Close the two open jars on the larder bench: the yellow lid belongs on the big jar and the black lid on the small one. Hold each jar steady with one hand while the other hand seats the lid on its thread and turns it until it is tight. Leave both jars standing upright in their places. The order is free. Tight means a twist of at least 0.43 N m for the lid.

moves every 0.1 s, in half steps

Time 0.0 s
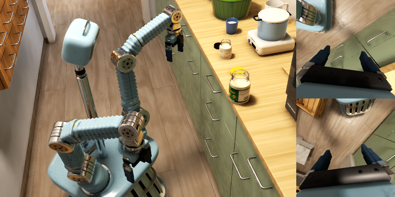C539 R466751454500600500558500581094e397724478 L510744631500600500558500581094e448719594

R498498500 L498498500
R498492500 L498492500
R498480500e500482500 L498480500e500482500
R498462502e500464500 L498462502e500464500
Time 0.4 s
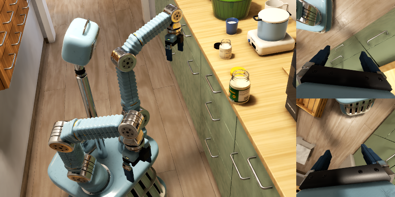C539 R466749454500600500558500581094e398723478 L510742631500600500558500581094e448718594

R498446500e502450500 L498446502e502450502
R498440500e504452500 L498440500e504450504
R500442500e504452500 L498442500e502452502
R500446500e502452500 L498446500e502452500
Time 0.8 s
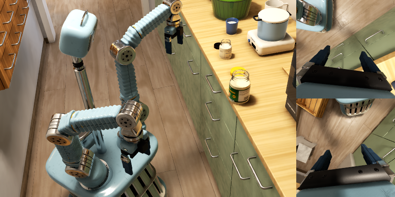C539 R466738454500600500559500581094e398714478 L510731631500600500558500581094e448709595

R498450500e500452500 L498450500e500452500
R498454500e498452500 L498454500e498452500
R498464500e492454501 L498464500e496454496
hold
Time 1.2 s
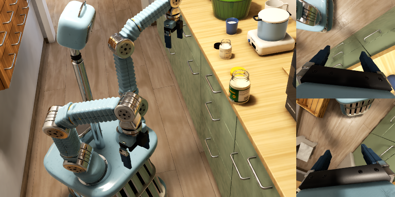C539 R467730454500600500558500581094e398705478 L510723631500600500558500581094e448700594

hold
hold
hold
L498496502
R498496502
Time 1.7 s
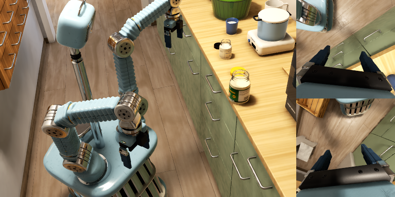C539 R466730454500600500558500581094e397703478 L510723631500600500558500581094e448698594

R524496520507514493500 L524498480499494492500
R564494551521534484500 L566500447497484482500
R598492574532550477500 L600502418496478476500
R611490583538556475500 L611502409494474472500e519498484
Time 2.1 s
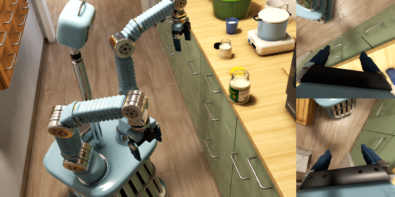C539 R479730463511599513574483565094e402704478 L523724620511599499550495587094e449698593

R613488585542558477500 L613500405492474471500e521498482
R611486585546556478500 L613500407489474469500e523498486
R611486583549554482500 L613500407490476471500e525500492
R611484585551554484500 L613500407489474469500e532502493
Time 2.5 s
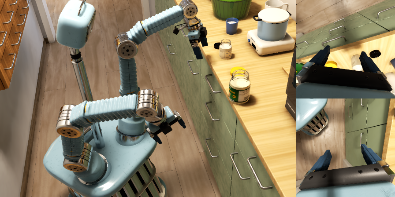C539 R501728479531589533588460526094e409705478 L545725603529596497533493594094e454698591

R611484583553552488500 L613498405487474469500e536502493
R611482583557548487500 L613498405485476469500e540504495
R611482583559546491500 L613496405483476469500e548504494
R609482582562542493500 L613498407483478469500e551506490
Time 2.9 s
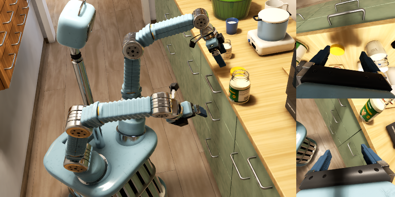C539 R522725495549572550587454481094e417706479 L567725585547588496516497599094e462699590

R609482582564540497500 L587496429486482475500
R609482580566536499500 L545496462
R607480580568534501500
R607478578568530501500
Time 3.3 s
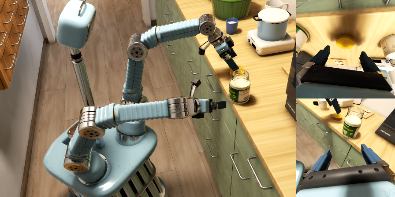C539 R543723510562548563578471445094e427710480 L575725578554584495510500600094e467700588

R607478580570526502500
R607480578570522502500
R581484560556516501500
R543490531532510499500
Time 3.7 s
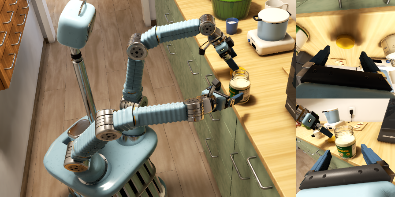C539 R560720522569525568571497430094e440717483 L575725578554584494510500599094e467699588

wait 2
R498496498
R498496498500500500500
hold
L496494500
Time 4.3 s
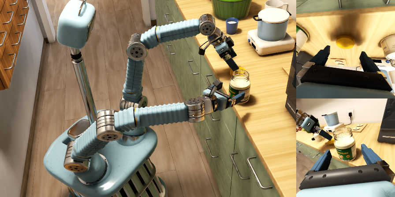C539 R562720523570521568570500428094e441717482 L575725578554584494510500600094e467699588

R498496500 L494492500
hold
hold
hold
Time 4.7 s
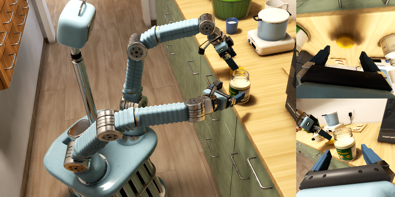C539 R562720523570521568570500428094e441717482 L575725578554584494510500599094e467699588

R509502515 L510514495
R523506530 L521530492
R531512540 L529540492
R531510534 L523536492
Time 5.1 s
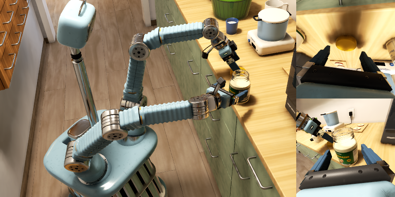C539 R566722529570521568570500428094e445719485 L579731577554584495510500600094e470700588

R529506532 L516530495
R526504528 L510524497
R522502524 L504520498
R515502515500500498460 L500514500500500500460
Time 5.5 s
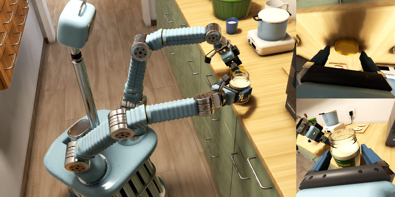C539 R572723534570521568570500428093e451723489 L582736576554584495510500600094e471700588

R507500507500500498460 L496506498500500500460
R502498504500500498460 L496502500500500500460
R500498504500500500490 L496498500500500500460
R500498504500500500490 L498498500500500500490
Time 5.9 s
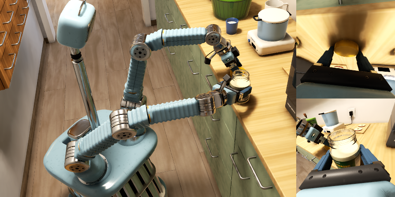C539 R572723534570521568570500429082e452724490 L582737576554584495510500599071e471700588

R498498502500500500490 L498498500500500500490
L498498500500500500490
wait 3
R494482498 L490478497
R488466495500502500500 L481460493
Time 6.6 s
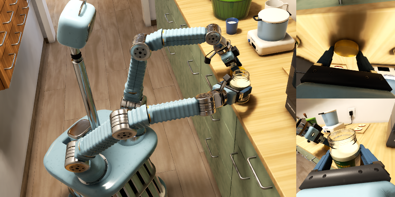C539 R572723534570522568570500429082e452724490 L581735576554584494510500599071e471700588

R473456486500504498500 L464452479500502498500
R452454480502506496500 L447456462500504498500
R429468468502512498500 L429466444502512500500
R411480463502516498500 L418470432502520500500
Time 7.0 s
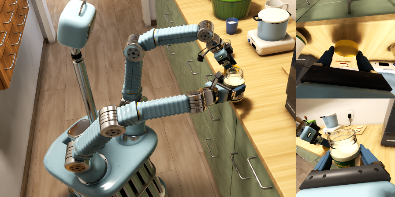C539 R563717530574521564565500424082e443717488 L571728568554584492515500599071e464699586

R396494460500518500500 L412474429500530502500
R392508459500520500500 L410472429500536500500e444496506
R394522460500520500500 L412474429500542502500e451498510
R397534462500520500500 L410474429500542500500
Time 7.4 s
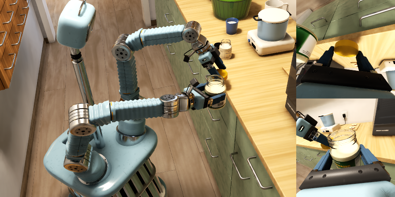C539 R546719523581521554556500417082e418706481 L557724556552584482535499594071e452698587

R401544462500520500500 L410472429498544502500
R403550464500520500500 L410472429500542502500
R403556464500520500500 L410472429500542500500
R405558466500520500500 L410474429500542500500e477502516
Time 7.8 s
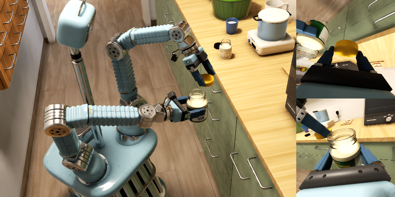C539 R524731515589521541542500409082e397703479 L538719540543584467562499578071e445698591

R405556466500520498500 L408476431498544500500e481502516
R407554465500520498500 L410480431498544502500
R405554464502522498500 L408484429498544500500
R411550465502520498500 L408490429500542500500
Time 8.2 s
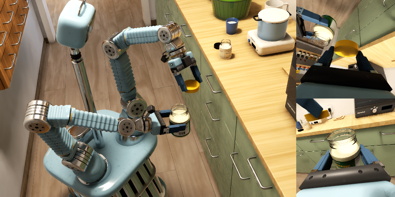C539 R506743508594521528528500404082e379702485 L520716527532584455582500557071e442699594

R442530477500514498500 L406496429500542500500
R477506490 L408500431500542502500e503500510
L408502431500544502500e507500507
L414504433498540500500e512500503
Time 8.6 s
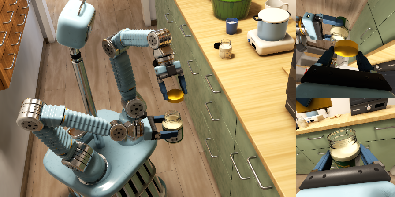C539 R501746505595522524524500403082e372703489 L503716513518584449594499533071e442699596

L447520436498528500500e516498495
L481538441
L507544457
L508534473
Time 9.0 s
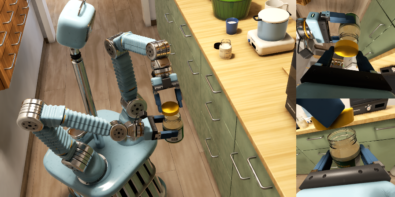C539 R501746505595521524525500403082e372703489 L499723503513584447597500524071e445698594

L503520490
R498494502 L502508498
L500502502
hold
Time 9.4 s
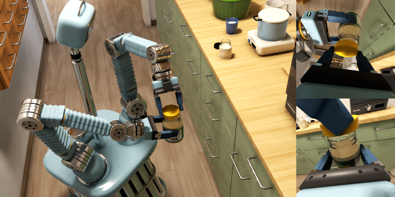C539 R501746506595521524525500403082e372703489 L500725502513584447597500524071e445698594

hold
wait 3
R498490502
R496490502
hold
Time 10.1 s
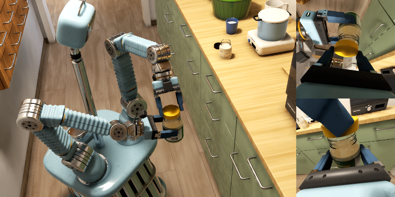C539 R501746506595521524525500403082e372703489 L500725502513584447597500524071e445698594

hold
L500498502
hold
L500500504
L501504508
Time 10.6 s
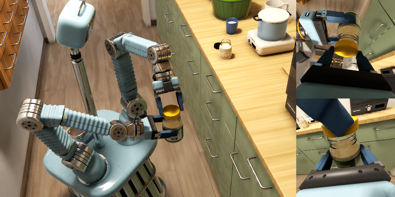C539 R501746506595521524525500403082e371703489 L500726502513584447597500524071e445698594

L501506508
L500508506
L498506502
L500504502
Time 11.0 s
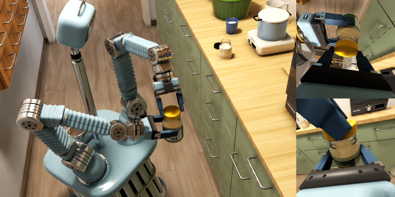C539 R501746506595521524525500403082e371703489 L500727503513584447597500524071e445699595

L500502502
L498502502
hold
L496500502
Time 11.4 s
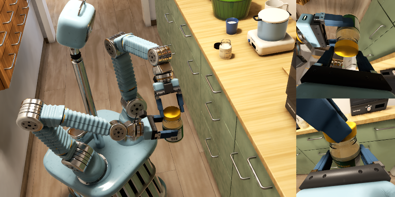C539 R501746506595521524525500403082e371703489 L500728503513584447597500524071e445699595

L498500502
hold
L500500500
hold
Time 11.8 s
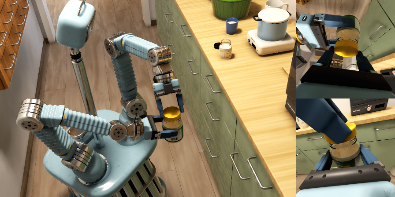C539 R501746506595521524525500403082e371703489 L500729503513584447597500524071e444699595

hold
L498496502
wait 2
L498502502
L498506502
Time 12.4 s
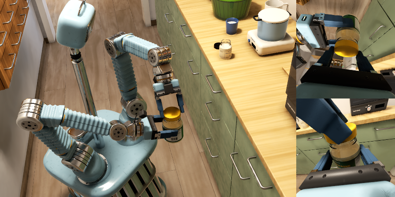C539 R501746506595521524525500403082e371703489 L500729503513584447597500525071e444699595

L498508502
L498506502500500500515
hold
hold
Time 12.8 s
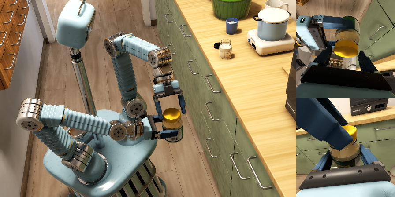C539 R501746506595521524525500403082e371703489 L500731503513584447597500525086e444699596

L498496500
L498496500502500500500
L498498504514500503500
L498502506529500508500
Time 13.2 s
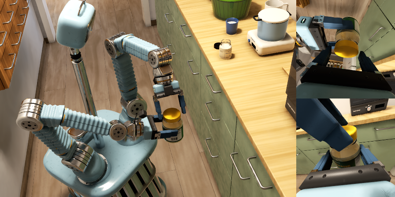C539 R501746506595521524525500403082e371703489 L500731503512587452597500524086e445699594

L498502506539500511500
L496502506541500511500
L497502508543500511500
L497502508541500511500
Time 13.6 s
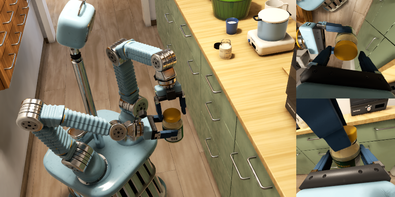C539 R501746506595521524525500403082e371703489 L500732504506597478597500525086e448699579

L497502508541500511500
L497500508541496511500
L498500506529458510500
L498498502512414505500
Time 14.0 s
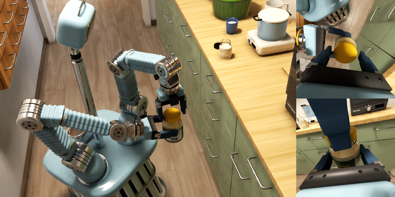C539 R501746506595521524525500403082e371703489 L500732505500600500592500540086e450703562

L498498502502384500500
L498496502500378500500
L498498502500374500500
L498496502500374500500
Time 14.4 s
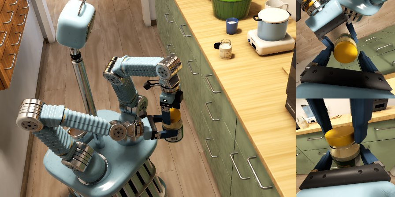C539 R501746506595521524525500403082e371703489 L500732505500600501534500594086e445706554

L498498502500374498500
L500498502500376498500e488516471
L500498502500374500500e497506490
L500496504500376500500e502502498
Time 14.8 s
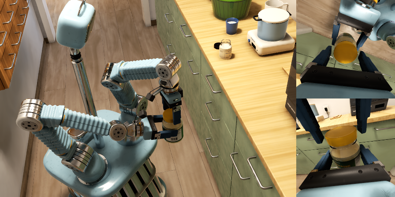C539 R501746506595521524525500403082e371703489 L500732505500600500453500588086e442709548

L498496504500374500500e500502496
L498498502500374498500e498502496
L498498502500376500500e500500500
L500498502500382500500e502500502
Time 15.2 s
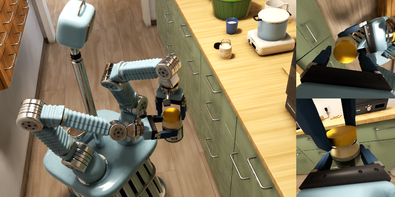C539 R501746506595521524525500403082e371703489 L499732505500600500403500526086e442709548

L500496502500418500500
L500496502500460498500e502498502
hold
L498498502500500500460
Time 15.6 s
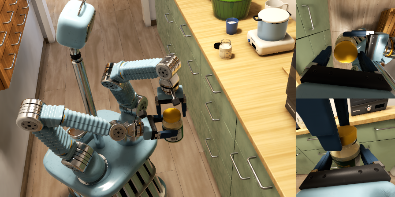C539 R501746506595521524525500403082e371703489 L500732505500600500400500498085e442709548

L498498502500500500460
L498498502500500500460
L498496502500500500490
L498496502500506500490
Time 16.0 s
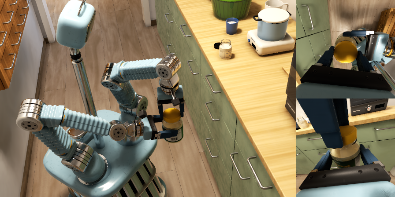C539 R501746506595521524525500403082e371703489 L500732505500600500400500499070e442709548

L500498502500538500490
L500498502498580500500
L500498502498608500500
L498496504500614500500
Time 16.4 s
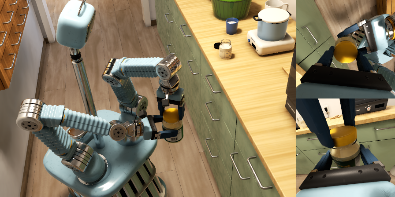C539 R501746506595521524524500403082e371703489 L500732505500600500413500548070e444707552

L498496502500616502500
L498498502500616502500
R500494502 L498498502500618502500e531484538
L498498504500616502500
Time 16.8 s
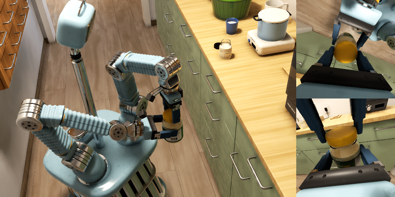C539 R501746506595521524524500403082e371703489 L500733505501600500471500596070e448704559

L498496504500616502500
R500494502500500498500 L498498504500616502500
L498498502500616502500
L498498502502616502500e532494522
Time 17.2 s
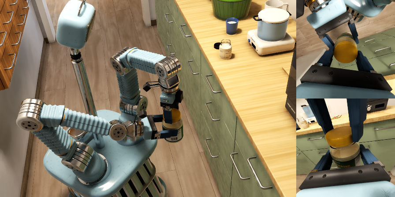C539 R501746506595521524524500403082e371703489 L500733505501600500545500589070e453702565

L498496502502616502500
L498496504500616502500
L498498504500616502500
R498494500 L498498504502616502500e510502503
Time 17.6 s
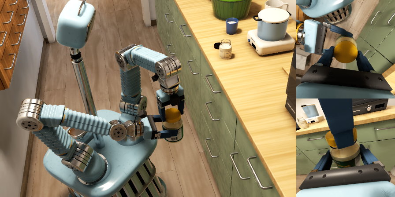C539 R501746506595521524524500403082e371703489 L500733505500600499594500533070e458701569

L498498504502616502500e504502496
L498496502502616500500e500502494
L498496502502616500500
L498498504502616500500e500502494
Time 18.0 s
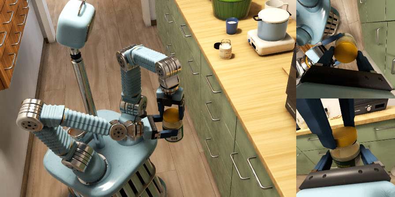C539 R501746506595521524524500403082e371703489 L500733505500600499591499458070e459701569

L498498504502616500500
L498498504502618500500e498502494
L498496504502616500500e495500492
L500498504502614500500
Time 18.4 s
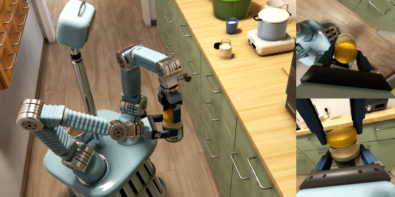C539 R501746506595521524524500403082e371703489 L500733505500600499536499407070e459701569

R498494500 L498496504502602500500e498500494
L500498504502586500500
L500498504502556500500
L500498504
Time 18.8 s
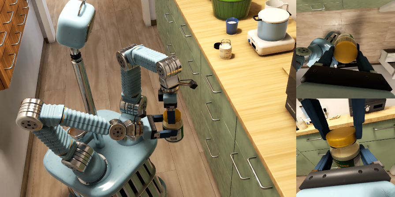C539 R501746505595521522523500403081e371703490 L500733505500600499491499400070e459701569

R500496504500494498490 L498498504502510500500
R500496504500496498490 L496496504
R500496504500496498490
hold
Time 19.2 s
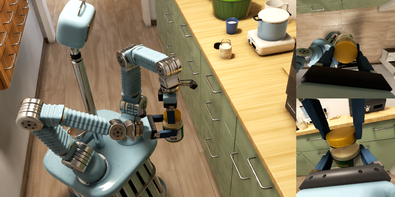C539 R501745505595521522523500403081e371703490 L500733505500600499490499401070e459701570

hold
L498498504502506500524
hold
hold
L498496502502502500500
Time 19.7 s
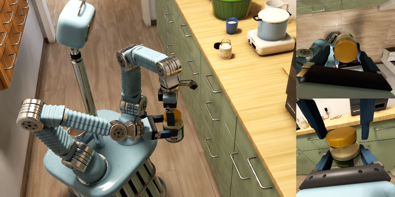C539 R501746506595521524524500403081e372703489 L500733505500600499488499401094e459701570

hold
L498492502
L498480500494500496500
L500460496483500489500
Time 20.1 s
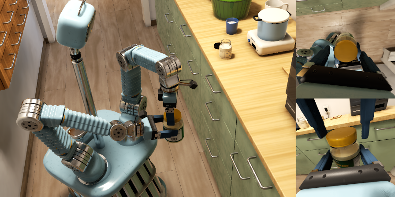C539 R501746506595521524525500403081e371703489 L500732505500600499487499401094e459701569

L509448511479486488478
L522454546484456495500
L534466577490428503500
L539474591493414509500
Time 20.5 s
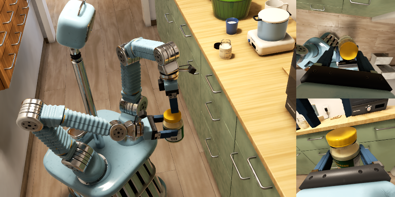C539 R501746506595521524525500403081e371703489 L503724512506599489512489401072e459699579

L538474593495412508500
L540474595495412508500
R515482507500496498500 L538476595497412508500
R552462520502488498500 L540480595495412508500e523504558
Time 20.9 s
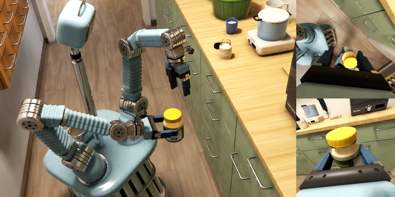C539 R502745506595521525525500403081e372703488 L511719530507599488565487425072e461699590

R583444531502482498500 L538484593495414506500
R591440535502480498500 L539490587494420504500e512506555
R585438535500482498500 L535494581494424504500e478500524
R585434535500480498500 L533494586492422501500
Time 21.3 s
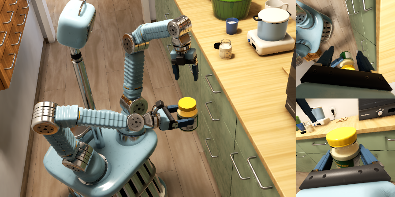C539 R516737512591521535536500407081e388702481 L518718544508599488592488464072e463700600

R591428537502478496500 L536494593490416499500
R595426536502478496500 L540494595490414499500
R597428538502478498500 L542496595488412499500
R602434540500478498500 L542496595486412497500e468498476
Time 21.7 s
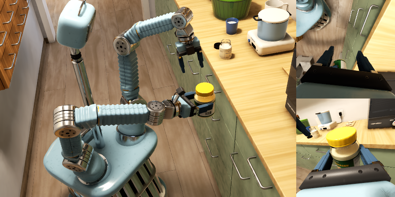C539 R537724520584521549550500414081e408705478 L527717563516598487596488525072e453699598

R606444542502478498500 L542496595484414497500e476498476
R608458541502478498500 L542496593482414497500e490498479
R612472543502478498500 L542496595480416498500e501498486
R610490545502480496500 L542496597480422496500e507500493
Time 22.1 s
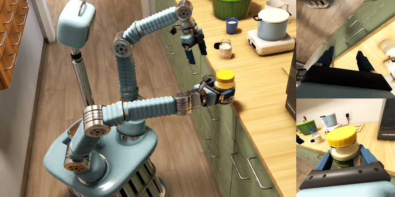C539 R558718528575522562564501423081e434712484 L536717582525596486566494575072e450698594

R602506544502484496500 L542496599479434494500e516500501
R569516533502490496500 L547498605483448491500e523502510
R534518519 L549502608487462489500e530502520
R506510505 L549508614491478487500e532504529
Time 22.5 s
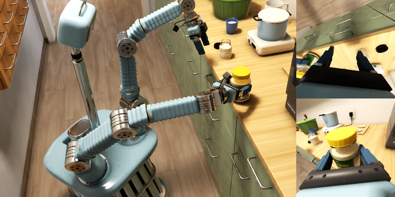C539 R572721535570521568570500428081e452724491 L544717599533593485537502593072e454698596

R498506500 L552512616495490482500
R498502498 L554520618499496482500
R498500498500500500513 L554524618499498482500
R498498498 L554526618499498482500
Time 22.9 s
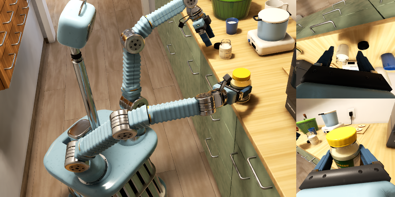C539 R573723535570520568569500428083e452725490 L555721624545588485529502596072e461700604

L551524610499498482500
L536516573501500486500
R498500500 L515504531
L500496504
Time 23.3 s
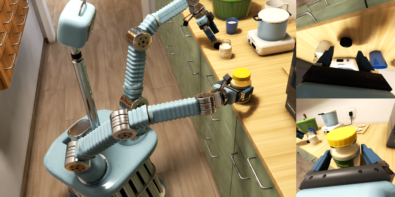C539 R573723535570521568569500428094e452725490 L563725640552584484529500596072e467702610

hold
hold
hold
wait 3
R496496496 L496494496
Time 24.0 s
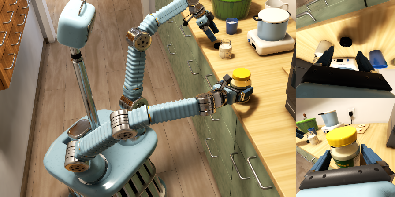C539 R573724535570521568569500428094e452725490 L563725639552584484529500596072e467702610

hold
hold
hold
L510512497
L519528492
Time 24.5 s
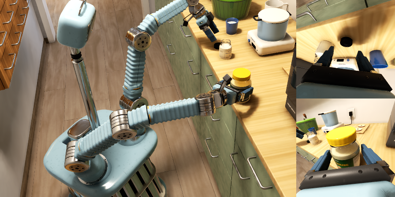C539 R573723535570521568569500428094e452725490 L563726639552584484529500596072e467702610

L525538490
L523534492
L517528493
L514524495
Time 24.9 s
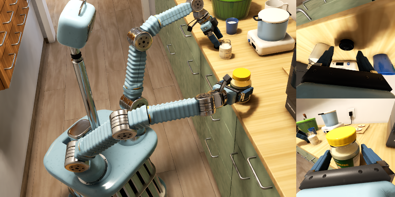C539 R573723535570521568569500428094e452725490 L568733638552584484529500596072e468702610

L506518496
L502512498500500500460
L498506498500500500460
L496502500500500500460
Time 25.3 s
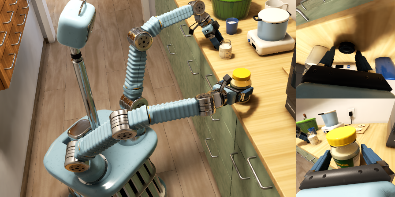C539 R573723535570521568569500428094e452725490 L569736637552584484529500596056e469702610

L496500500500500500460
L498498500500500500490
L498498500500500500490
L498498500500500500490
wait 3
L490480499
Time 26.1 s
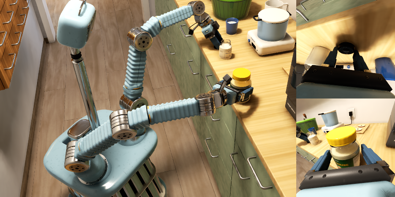C539 R573723535570521568569500428094e452725490 L569737637552584484529500596049e468702610

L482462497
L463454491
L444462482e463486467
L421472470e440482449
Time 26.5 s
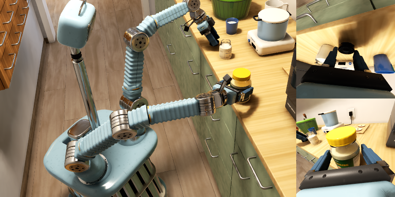C539 R573723535570521568570500428094e452725490 L562730635552584485529500596050e464701607

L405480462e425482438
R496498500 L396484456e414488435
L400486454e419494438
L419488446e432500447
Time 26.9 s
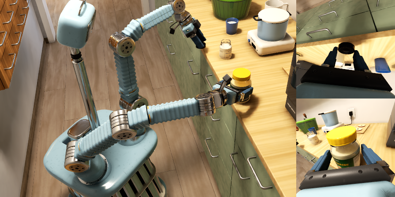C539 R572724535570521568570500428094e452724490 L543727626553584485529499596050e449698595

L449490438e450502456
L490492425
L523492416
L549494410
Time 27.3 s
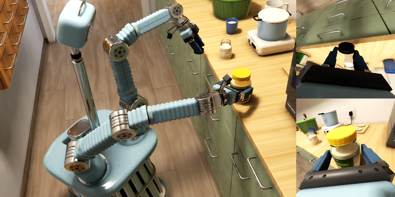C539 R573724535570521568569500428094e452724490 L543726612552584485529500596049e442699588

L559492405e527498490
L563494405e535498489
L563496405e539498491
L565502405e542500495
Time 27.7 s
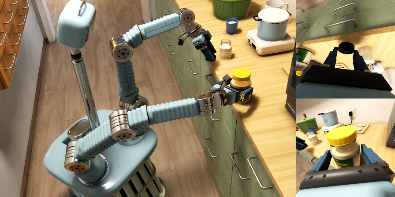C539 R573724535570521568569500428094e452724490 L555726594551584485529500596049e448698586

L564506403e546500496
L565510405e550502496
L559514411
L537526441
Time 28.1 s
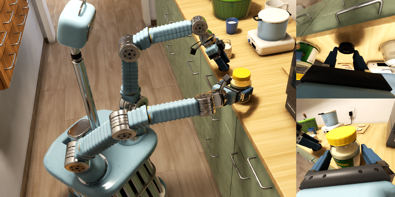C539 R573724535570521568569500428094e452724490 L567730576551585485529500596049e458698585

L516534475
L500532496
L498522500
L498514500
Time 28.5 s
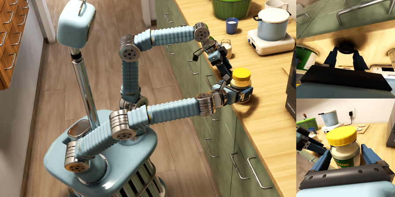C539 R572724535570521568569500428094e452724490 L568736575552584484529500596049e458698585

L498508500500500500523
hold
hold
hold
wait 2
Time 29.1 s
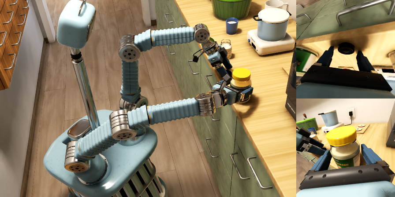C539 R573724535570521568569500428094e452724490 L568737575552584484529500596072e458698585

R481492484 L492480501
R461486465 L488462501
R439476443 L484450503
R429476442496498498478 L482454505504502498514
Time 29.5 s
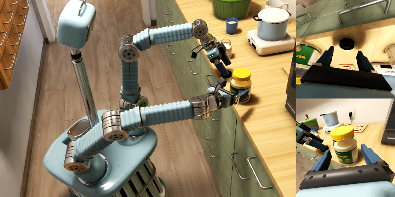C539 R565721527571520568569500428094e446720485 L566731575552584484529500596072e458698585

R429484470472494482500 L473468512519524486500e465498495
R436494507447490464500 L459482515538548473500
R441500535430486451500 L450492522549562466500
R445502541426486450500 L448496522555564465500
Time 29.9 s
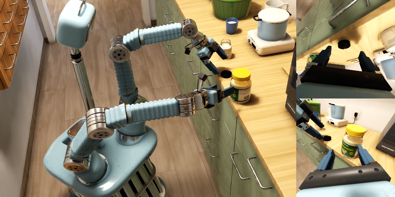C539 R555721527572525565570467436072e433713481 L560728578560579486550476583086e447698586

R451502544424484450500 L450496524559562465500
R460500547424484454500 L454494526561560465500
R470500555424482454500 L459494533564558467500e424518532
R481502558424480456500 L465496539566554469500
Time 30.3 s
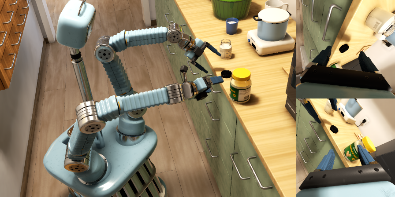C539 R546721538575534557553418478072e425708485 L551727584574567490566433534086e430701592

R489504561422478458500 L474496546568552468500
R495502563423478460500 L480496550570550468500
R497500566423476462500 L484496553574546470500
R499500564423474462500 L486496553576542470500
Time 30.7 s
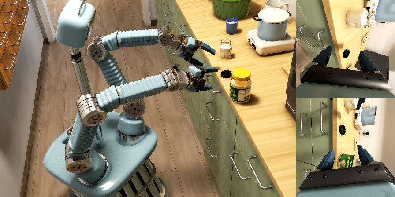C539 R546722549576540551532409525072e426706493 L548727592583556492554418485086e420705602

R503500562423472464500 L492494555576540472500e467522545
R511500559423472466500 L500494554578538472500
R523502556423470468500 L510494549580534473500
R530502554421468470500 L520494547582530473500
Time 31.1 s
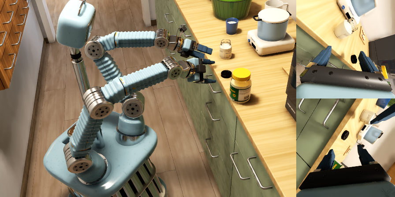C539 R549723562577548542499435576072e430707504 L548727604591541496526436428086e415709611

R538500549421468470500 L528492544582528473500
R542500549422466472500 L536492543584526473500
R544500549422464474500 L539492541586522475500
R542500543426466478500 L537492537580518475500
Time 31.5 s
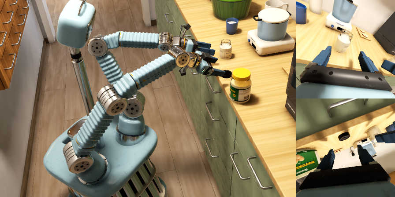C539 R557724571577554533471483594072e442714515 L556726612597526500505483402086e418709615

R526498530451478484500 L522494524555512484500
R509498511477490492500 L507496513
hold
hold
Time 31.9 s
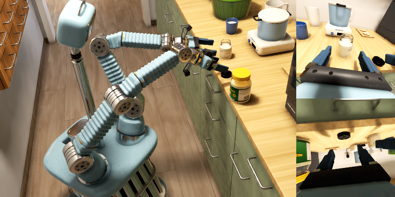C539 R560724573578555530464500593072e447719522 L558726615598521500500500400086e420708613

hold
L498496498500500500500
R500498502 L500496498
R510512505 L516500501
R523528508 L536506501
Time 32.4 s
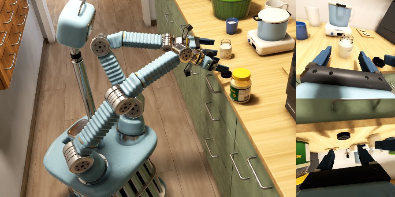C539 R561725574578555530464500593072e448720522 L559726615598521500500500400086e421707613

R531538510 L548510502
R531538510 L548510500
R523530510502500498500 L542506501
R515526507 L538506499
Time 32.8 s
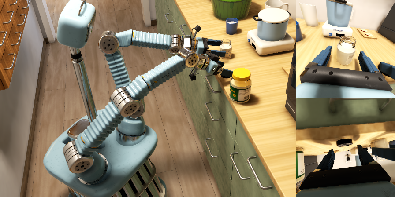C539 R567733576578555530464500593072e452725524 L569729615598521500500500400086e432703609

R506520504 L530502500
R500514500500500500460 L522500500500500498460
R498506498500500500460 L512500501500500498460
R498502498500500500460 L504498500500500498460
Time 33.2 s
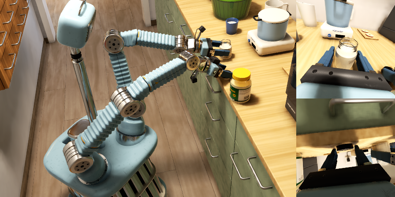C539 R568736576578555530464499593055e453725524 L574730615598521500500500400068e438701607

R498500500500500500460 L500496500500500500460
R498498500500500500490 L498496500500500500490
R496498500500500500490 L498496500500500500490
R496498500500500500490 L498496500500500500490
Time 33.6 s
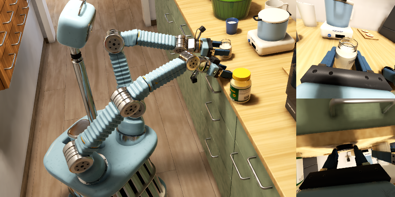C539 R568736576578555530464500593050e453725524 L574730615598521500500500400059e438701607

hold
R498498500
hold
hold
R492480495 L492480499
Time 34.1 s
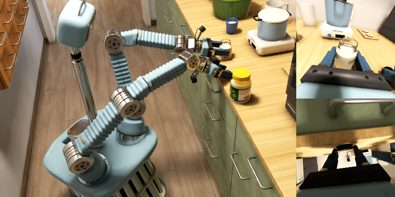C539 R568736576578555530464500593050e453725524 L574730615598521500500500400059e438701608

R483462489 L486466497
R466450473 L477456484502504498500
R452456456 L467462469500510498500
R439466435500502500500 L455474443500518498500
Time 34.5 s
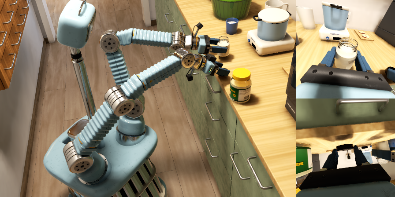C539 R562729570578554530464500593050e448719520 L569723611598521496496500400059e433704613

R426472424500504500500 L444484424500524500500
R417474418500506500500 L436492409500530500500
R415472415500508500500 L434494401500534500500
R415472415498508502500 L434496397500536500500
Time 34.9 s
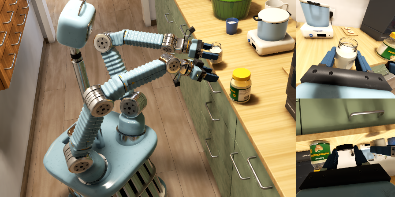C539 R546724555580553527468500595050e430707506 L558723594595521477477500403059e425711626

R417472414498510502500 L433496395500534500500
R415472415500510502500 L431498393500536500500
R415472415500510502500 L429498393500536498500
R415472415500510502500 L431504393500536498500
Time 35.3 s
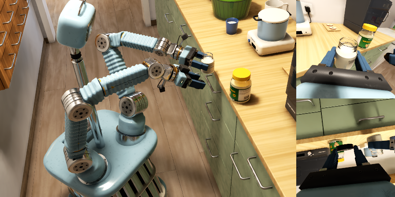C539 R531720539581554522474500597050e412701496 L545723574588520456455500410059e425719638

R415470415498510502500 L431508393500536500500e530528548
R415470413500510500500 L429512393500536500500e538522543
R415472415500510500500 L430516397500536500500e541514533
R413474415500510500500 L429518395500536500500e540504519
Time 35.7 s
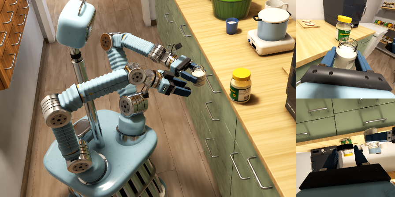C539 R515715522583554517480500598050e394700489 L533726554575521438436500423059e430723646

R413480413500510502500 L429518395500536500500e541496509
R415486413498508502500 L431520395500534500500e544490500
R415492415500508502500 L432520397500534500500e546484494
R415496413500510502500 L432520397500536500500e549478486
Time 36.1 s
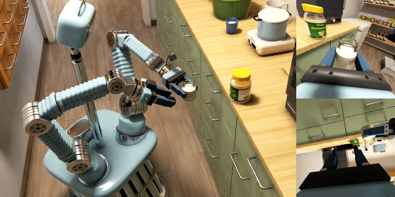C539 R499713506583554512486499599050e377703484 L520731535560521423421500439059e438721646

R413498415500510502500 L430520397500536500500e548472476
R415500413498510502500 L432520399500534500500
R419500418498510500500 L430520399498534500500
R445500444 L430520399498536500500
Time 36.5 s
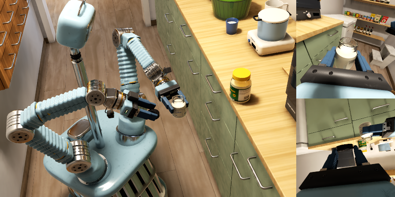C539 R483714490584554506493500600050e360709481 L507735516541521411409500458059e446715640

R476498478 L432520399500536500500
R496496496500500502500 L434520401500536500500
R504500500 L434520401500534500500
R522518502 L432520401498534500500
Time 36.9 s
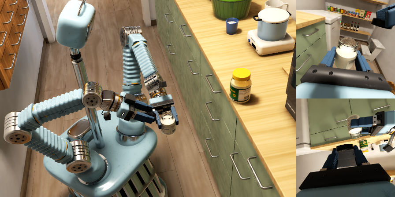C539 R482714488584555506493500600050e358710481 L494739497520521404402500480059e457708628

R541536505 L436518407498532500500
R541542505 L455512437498522500500
R526534504
R510518503
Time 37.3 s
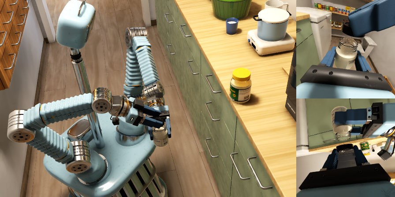C539 R489722489584555506493500600050e362708481 L487742486508521402400500492059e464704617

R504508502
R500502502 L500498500
hold
R498498502
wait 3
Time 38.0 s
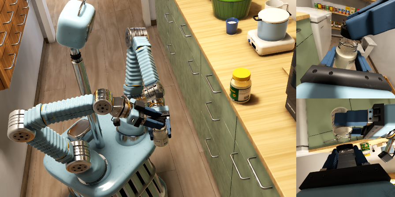C539 R489723489584555506493500600050e362708481 L487742486508521402400500492059e465704617

hold
R498496504 L500496502
L500496504
hold
hold
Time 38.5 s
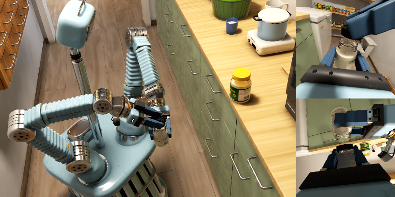C539 R489723489584555506493500600050e362708481 L488742486508521402400500492059e465704617

hold
R502510504
R502520506
R502520504
R500512502
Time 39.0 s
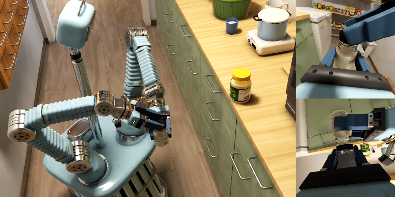C539 R490726490584555506493500600050e362708481 L488742486508521402400500492059e465704617

R498506500
R498504500
R498500502
R498500502
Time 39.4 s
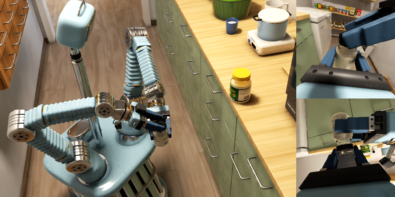C539 R490727489584555506493500600050e362708481 L488742486508521402400500492059e465704617

R498500502
hold
R498500500
R498500502
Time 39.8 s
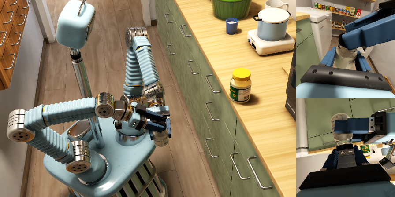C539 R490728490584555506493500600050e362708481 L488742486508521402400500492059e465704617

hold
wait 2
R498498500
R498500500
R498502502
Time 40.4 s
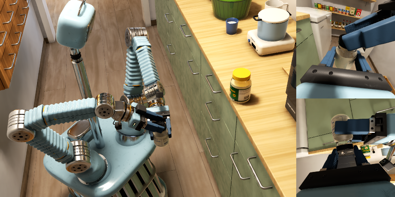C539 R490728489584555506493500600050e362708481 L488742486508521402400500492059e465704617

R498502502500500500514
hold
hold
hold
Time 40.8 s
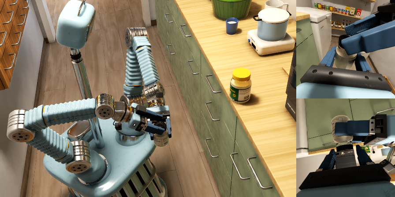C539 R490729490584555506493500600064e362708481 L488742486508521402400500492059e465704617

R500496502500500502500
R500498502499500514500
R498502502496500528500
R498504502495500539500
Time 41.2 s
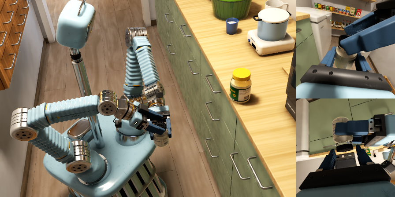C539 R490729490579561506493500600064e365707481 L488742486508521402400500492059e465704617

R498504500495500543500
R498504500498500544500
R496504502498500544500 L498496500500502500500
R494502502498500544500
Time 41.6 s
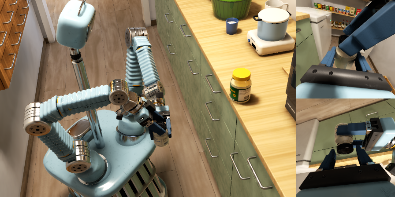C539 R489731490555583504493500600064e378703483 L488742486507521402400500493059e465704617

R494502502495500543500
R496502500495500543500
R496502500495500543500
R496500500498500544500
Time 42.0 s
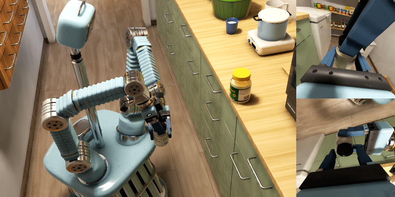C539 R489731490529596502493500600064e394701485 L488742486507521402400500493059e465704617

R494500500497500542500 L498496502
R494500500497502542500
R494500500495494539500
R496498500494454527500
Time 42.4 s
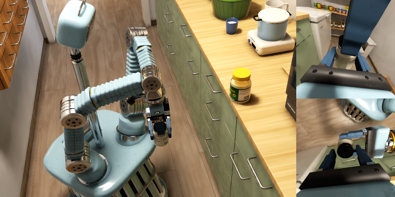C539 R488732490503600500489500599064e410702488 L488742487507521402400500493059e465704617

R498498500497410512500
R496498500498384502500
R498498500500376500500
R498496500500374500500
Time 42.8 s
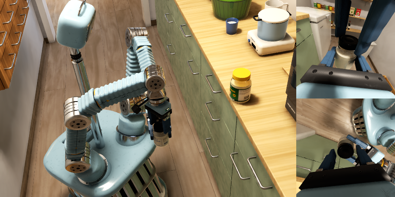C539 R488732490500600500424500565064e414703487 L488742487507521402400500493059e465704617

R498496500500374500500
R498498500500374498500
R498498500500376498500
R498498500500374500500
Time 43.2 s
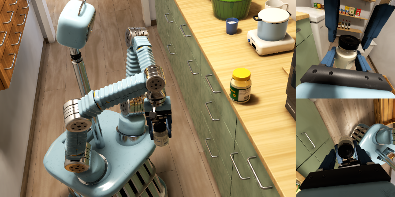C539 R488732489500600500401500488064e414704485 L488742487507521402400500493059e465704617

R498498500500374500500
R498498502500374500500e504502496
R498496502500382500500
R498496502500422500500
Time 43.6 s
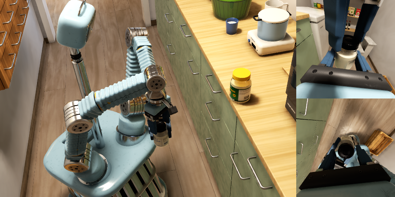C539 R488731490500600500439500421064e415704484 L488742487507521402400500493059e465704617

R498498500500466500500
R498498500
R498498500500500498460
R498496500500500498460
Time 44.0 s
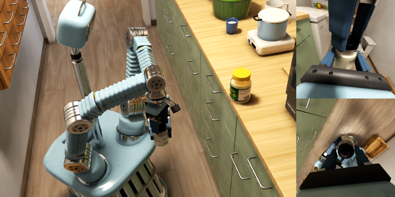C539 R488732490500600500445500416055e415705483 L488742487507521402400500493059e465704617

R498496500500500500460
R498496502500500500490
R498498500500508500490
R498498500500544500490
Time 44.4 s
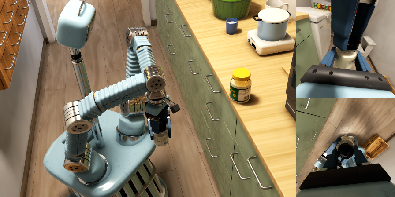C539 R488732489500600500442500418049e414705483 L488742487507521402400500493059e465704617

R498498500500586500500
R500498502500612500500
R498496502500620500500
R500496502500620500500
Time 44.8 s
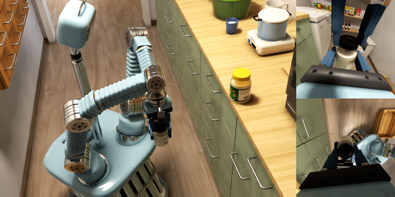C539 R488732489500600500403500477049e414704485 L488742487507521402400500493059e465704617

R498498502500620500500
R498498502500620500500
R498498502500620500500
R500496502500620500500
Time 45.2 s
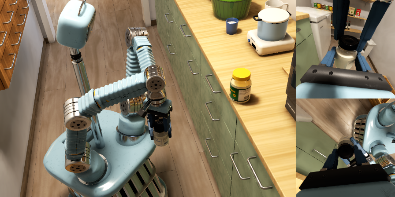C539 R488732489500600500415500553049e414703486 L488742487507521402400500493059e465704617

R500496500500620500500
R500498500500620498500
R498498500500620498500
R498498502500622500500
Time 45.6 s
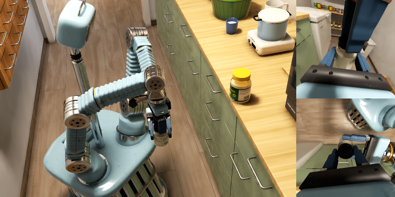C539 R488732489500600500478500597049e413703488 L488742487507521402400500493059e465704617

R500496502500622500500
R500496500500620500500
R498496500500620498500
R498498500500620498500
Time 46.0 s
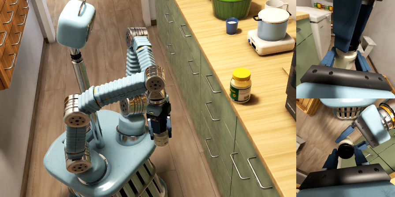C539 R487732489500600500555500584049e413703490 L488742486507521402400500493059e465704617

R498498500500620500500
R500498500500620500500
R500496500500620500500
R500496502498620500500
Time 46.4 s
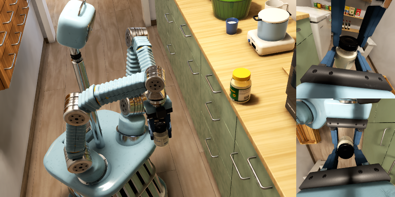C539 R488732489500600500596500530049e413702492 L488742486507521402400499493059e465704617

R498496502498620500500e502496520
R498498502500618500500
R498498500500616498500
R500496500500604500500
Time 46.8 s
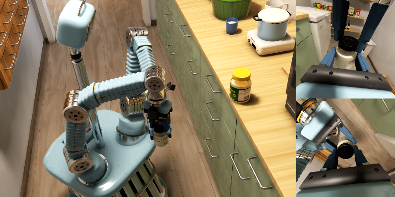C539 R487732489500600500589500454049e413701495 L488742486506521402400499494059e465704617

R500496500500584500500
R500496500500554500500
R500494500500530498500
hold
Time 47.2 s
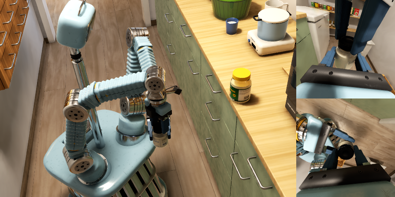C539 R488733490499600500566501425050e413701496 L487742486504521402400499496059e466704617

hold
hold
R498494498500506500523
hold
hold
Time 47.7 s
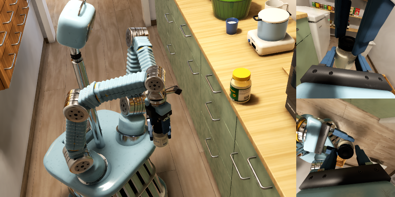C539 R488732489499600500565501424065e413701496 L487742486506521402400500494059e465704617

hold
hold
hold
R498496500
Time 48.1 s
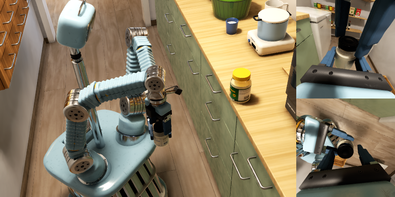C539 R488732489499600500564501423073e413701496 L488742487507521402400500493059e465704617

R498492500
R500478500497500492500
R504458500496500478500
R489452487494500474500 L512490521500492500500
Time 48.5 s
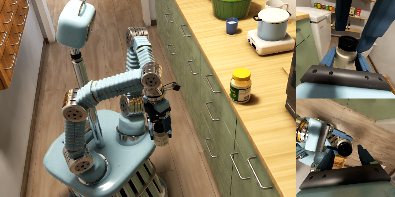C539 R488729489505600499564496423073e412701496 L488742487507521402400500493059e465704617

R463466461494500478500 L539482561500480500500
R437482441493500487500 L562474595500468500500
R428490432493500491500 L571470609498462500500
R426492430493500493500 L573470610500460500500
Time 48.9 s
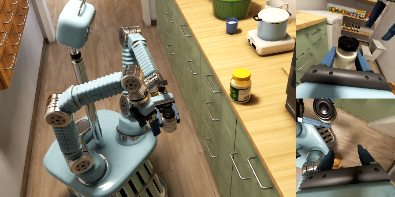C539 R477724478517598495563485424073e397700490 L499738504527520406404500473059e456708630

R426492430495500492500 L573470610500462500500
R426492430495500490500 L573470612500462500500
R426490430493500491500 L573470612500462500500
R441492445 L573470612500460498500
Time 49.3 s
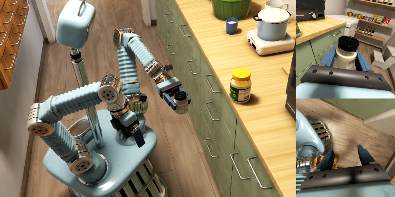C539 R464723465523597491562479424073e382703482 L513733525548521415413500450059e447717643

R465494469 L575470614500460498500
R489496491498500500500 L576470616500460500500e443526519
L575468614500462500500e451520510
L573468614500460500500e450512498
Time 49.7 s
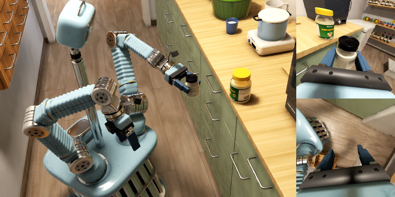C539 R461723462523597490562478425073e378704480 L527728546568521430428500430059e437723648

L573470614500460500500e455504490
L574472616500460500500
L576474616500460498500
L574478618500460498500
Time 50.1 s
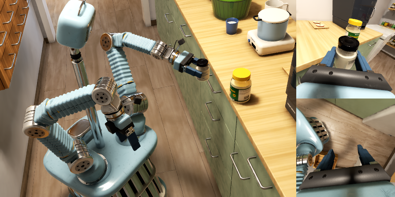C539 R461723462523597490562478425073e378704480 L542724568584521449448500414059e430723646

L574484616500460498500
L574488616500460500500
L574492618500460500500
R498498500 L574494618500460500500
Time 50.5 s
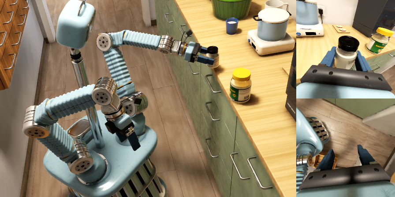C539 R461723462523597490562478425073e378704480 L556723590594521472472499404059e427717637

L572496617500460498500
L571502613500462498500
L571512605502466500500
L561520585502472500500e558444379
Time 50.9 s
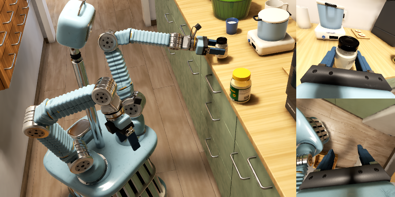C539 R461723462523597490562477425073e378704480 L570725610598521495495500400059e431706619

L542522553e550460402
L522520524500492498500e535476433
L506514505
L500510502
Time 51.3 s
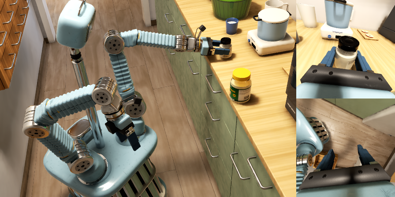C539 R461723462523597490562478425073e378704480 L574729615598521500500500400059e438701605

L498506500
L498502500500500500527
hold
hold
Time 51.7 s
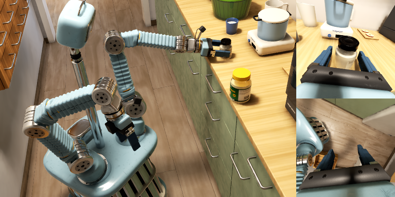C539 R461723462523597490562478425073e378704480 L574730615598521500500500400086e439700604

hold
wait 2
L478494500
L456488500
L430480500
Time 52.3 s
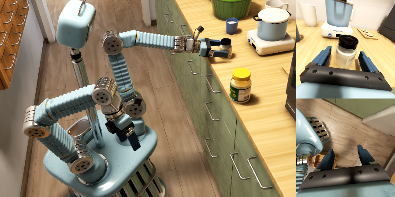C539 R461723462523597490562478425073e378704480 L570729615598521500500500400086e435701605

L420478500
L408478501
L408478501
L436486501
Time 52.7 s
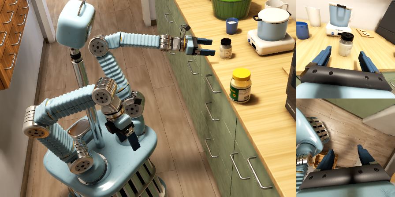C539 R461723462523597490562478425073e378704480 L554725615598520500500500400086e417711617

hold
hold
hold
hold
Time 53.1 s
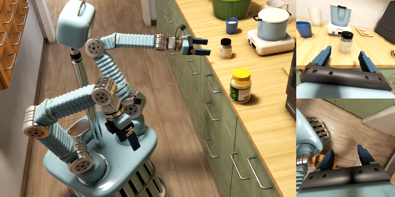C539 R461723462523597490562478425073e378704480 L551725615598521500500500400086e414714621

hold
hold
hold
hold
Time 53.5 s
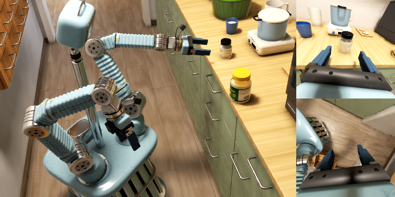C539 R461723462523597490562478425073e378704480 L551725615598521500500500400086e414714621

hold
hold
hold
hold
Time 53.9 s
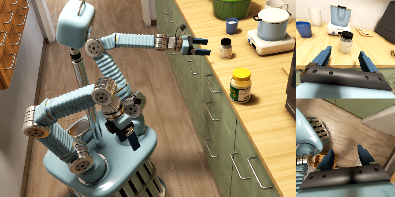C539 R461723462523597490562478425073e378704480 L551725615598521500500500400086e414714621

done
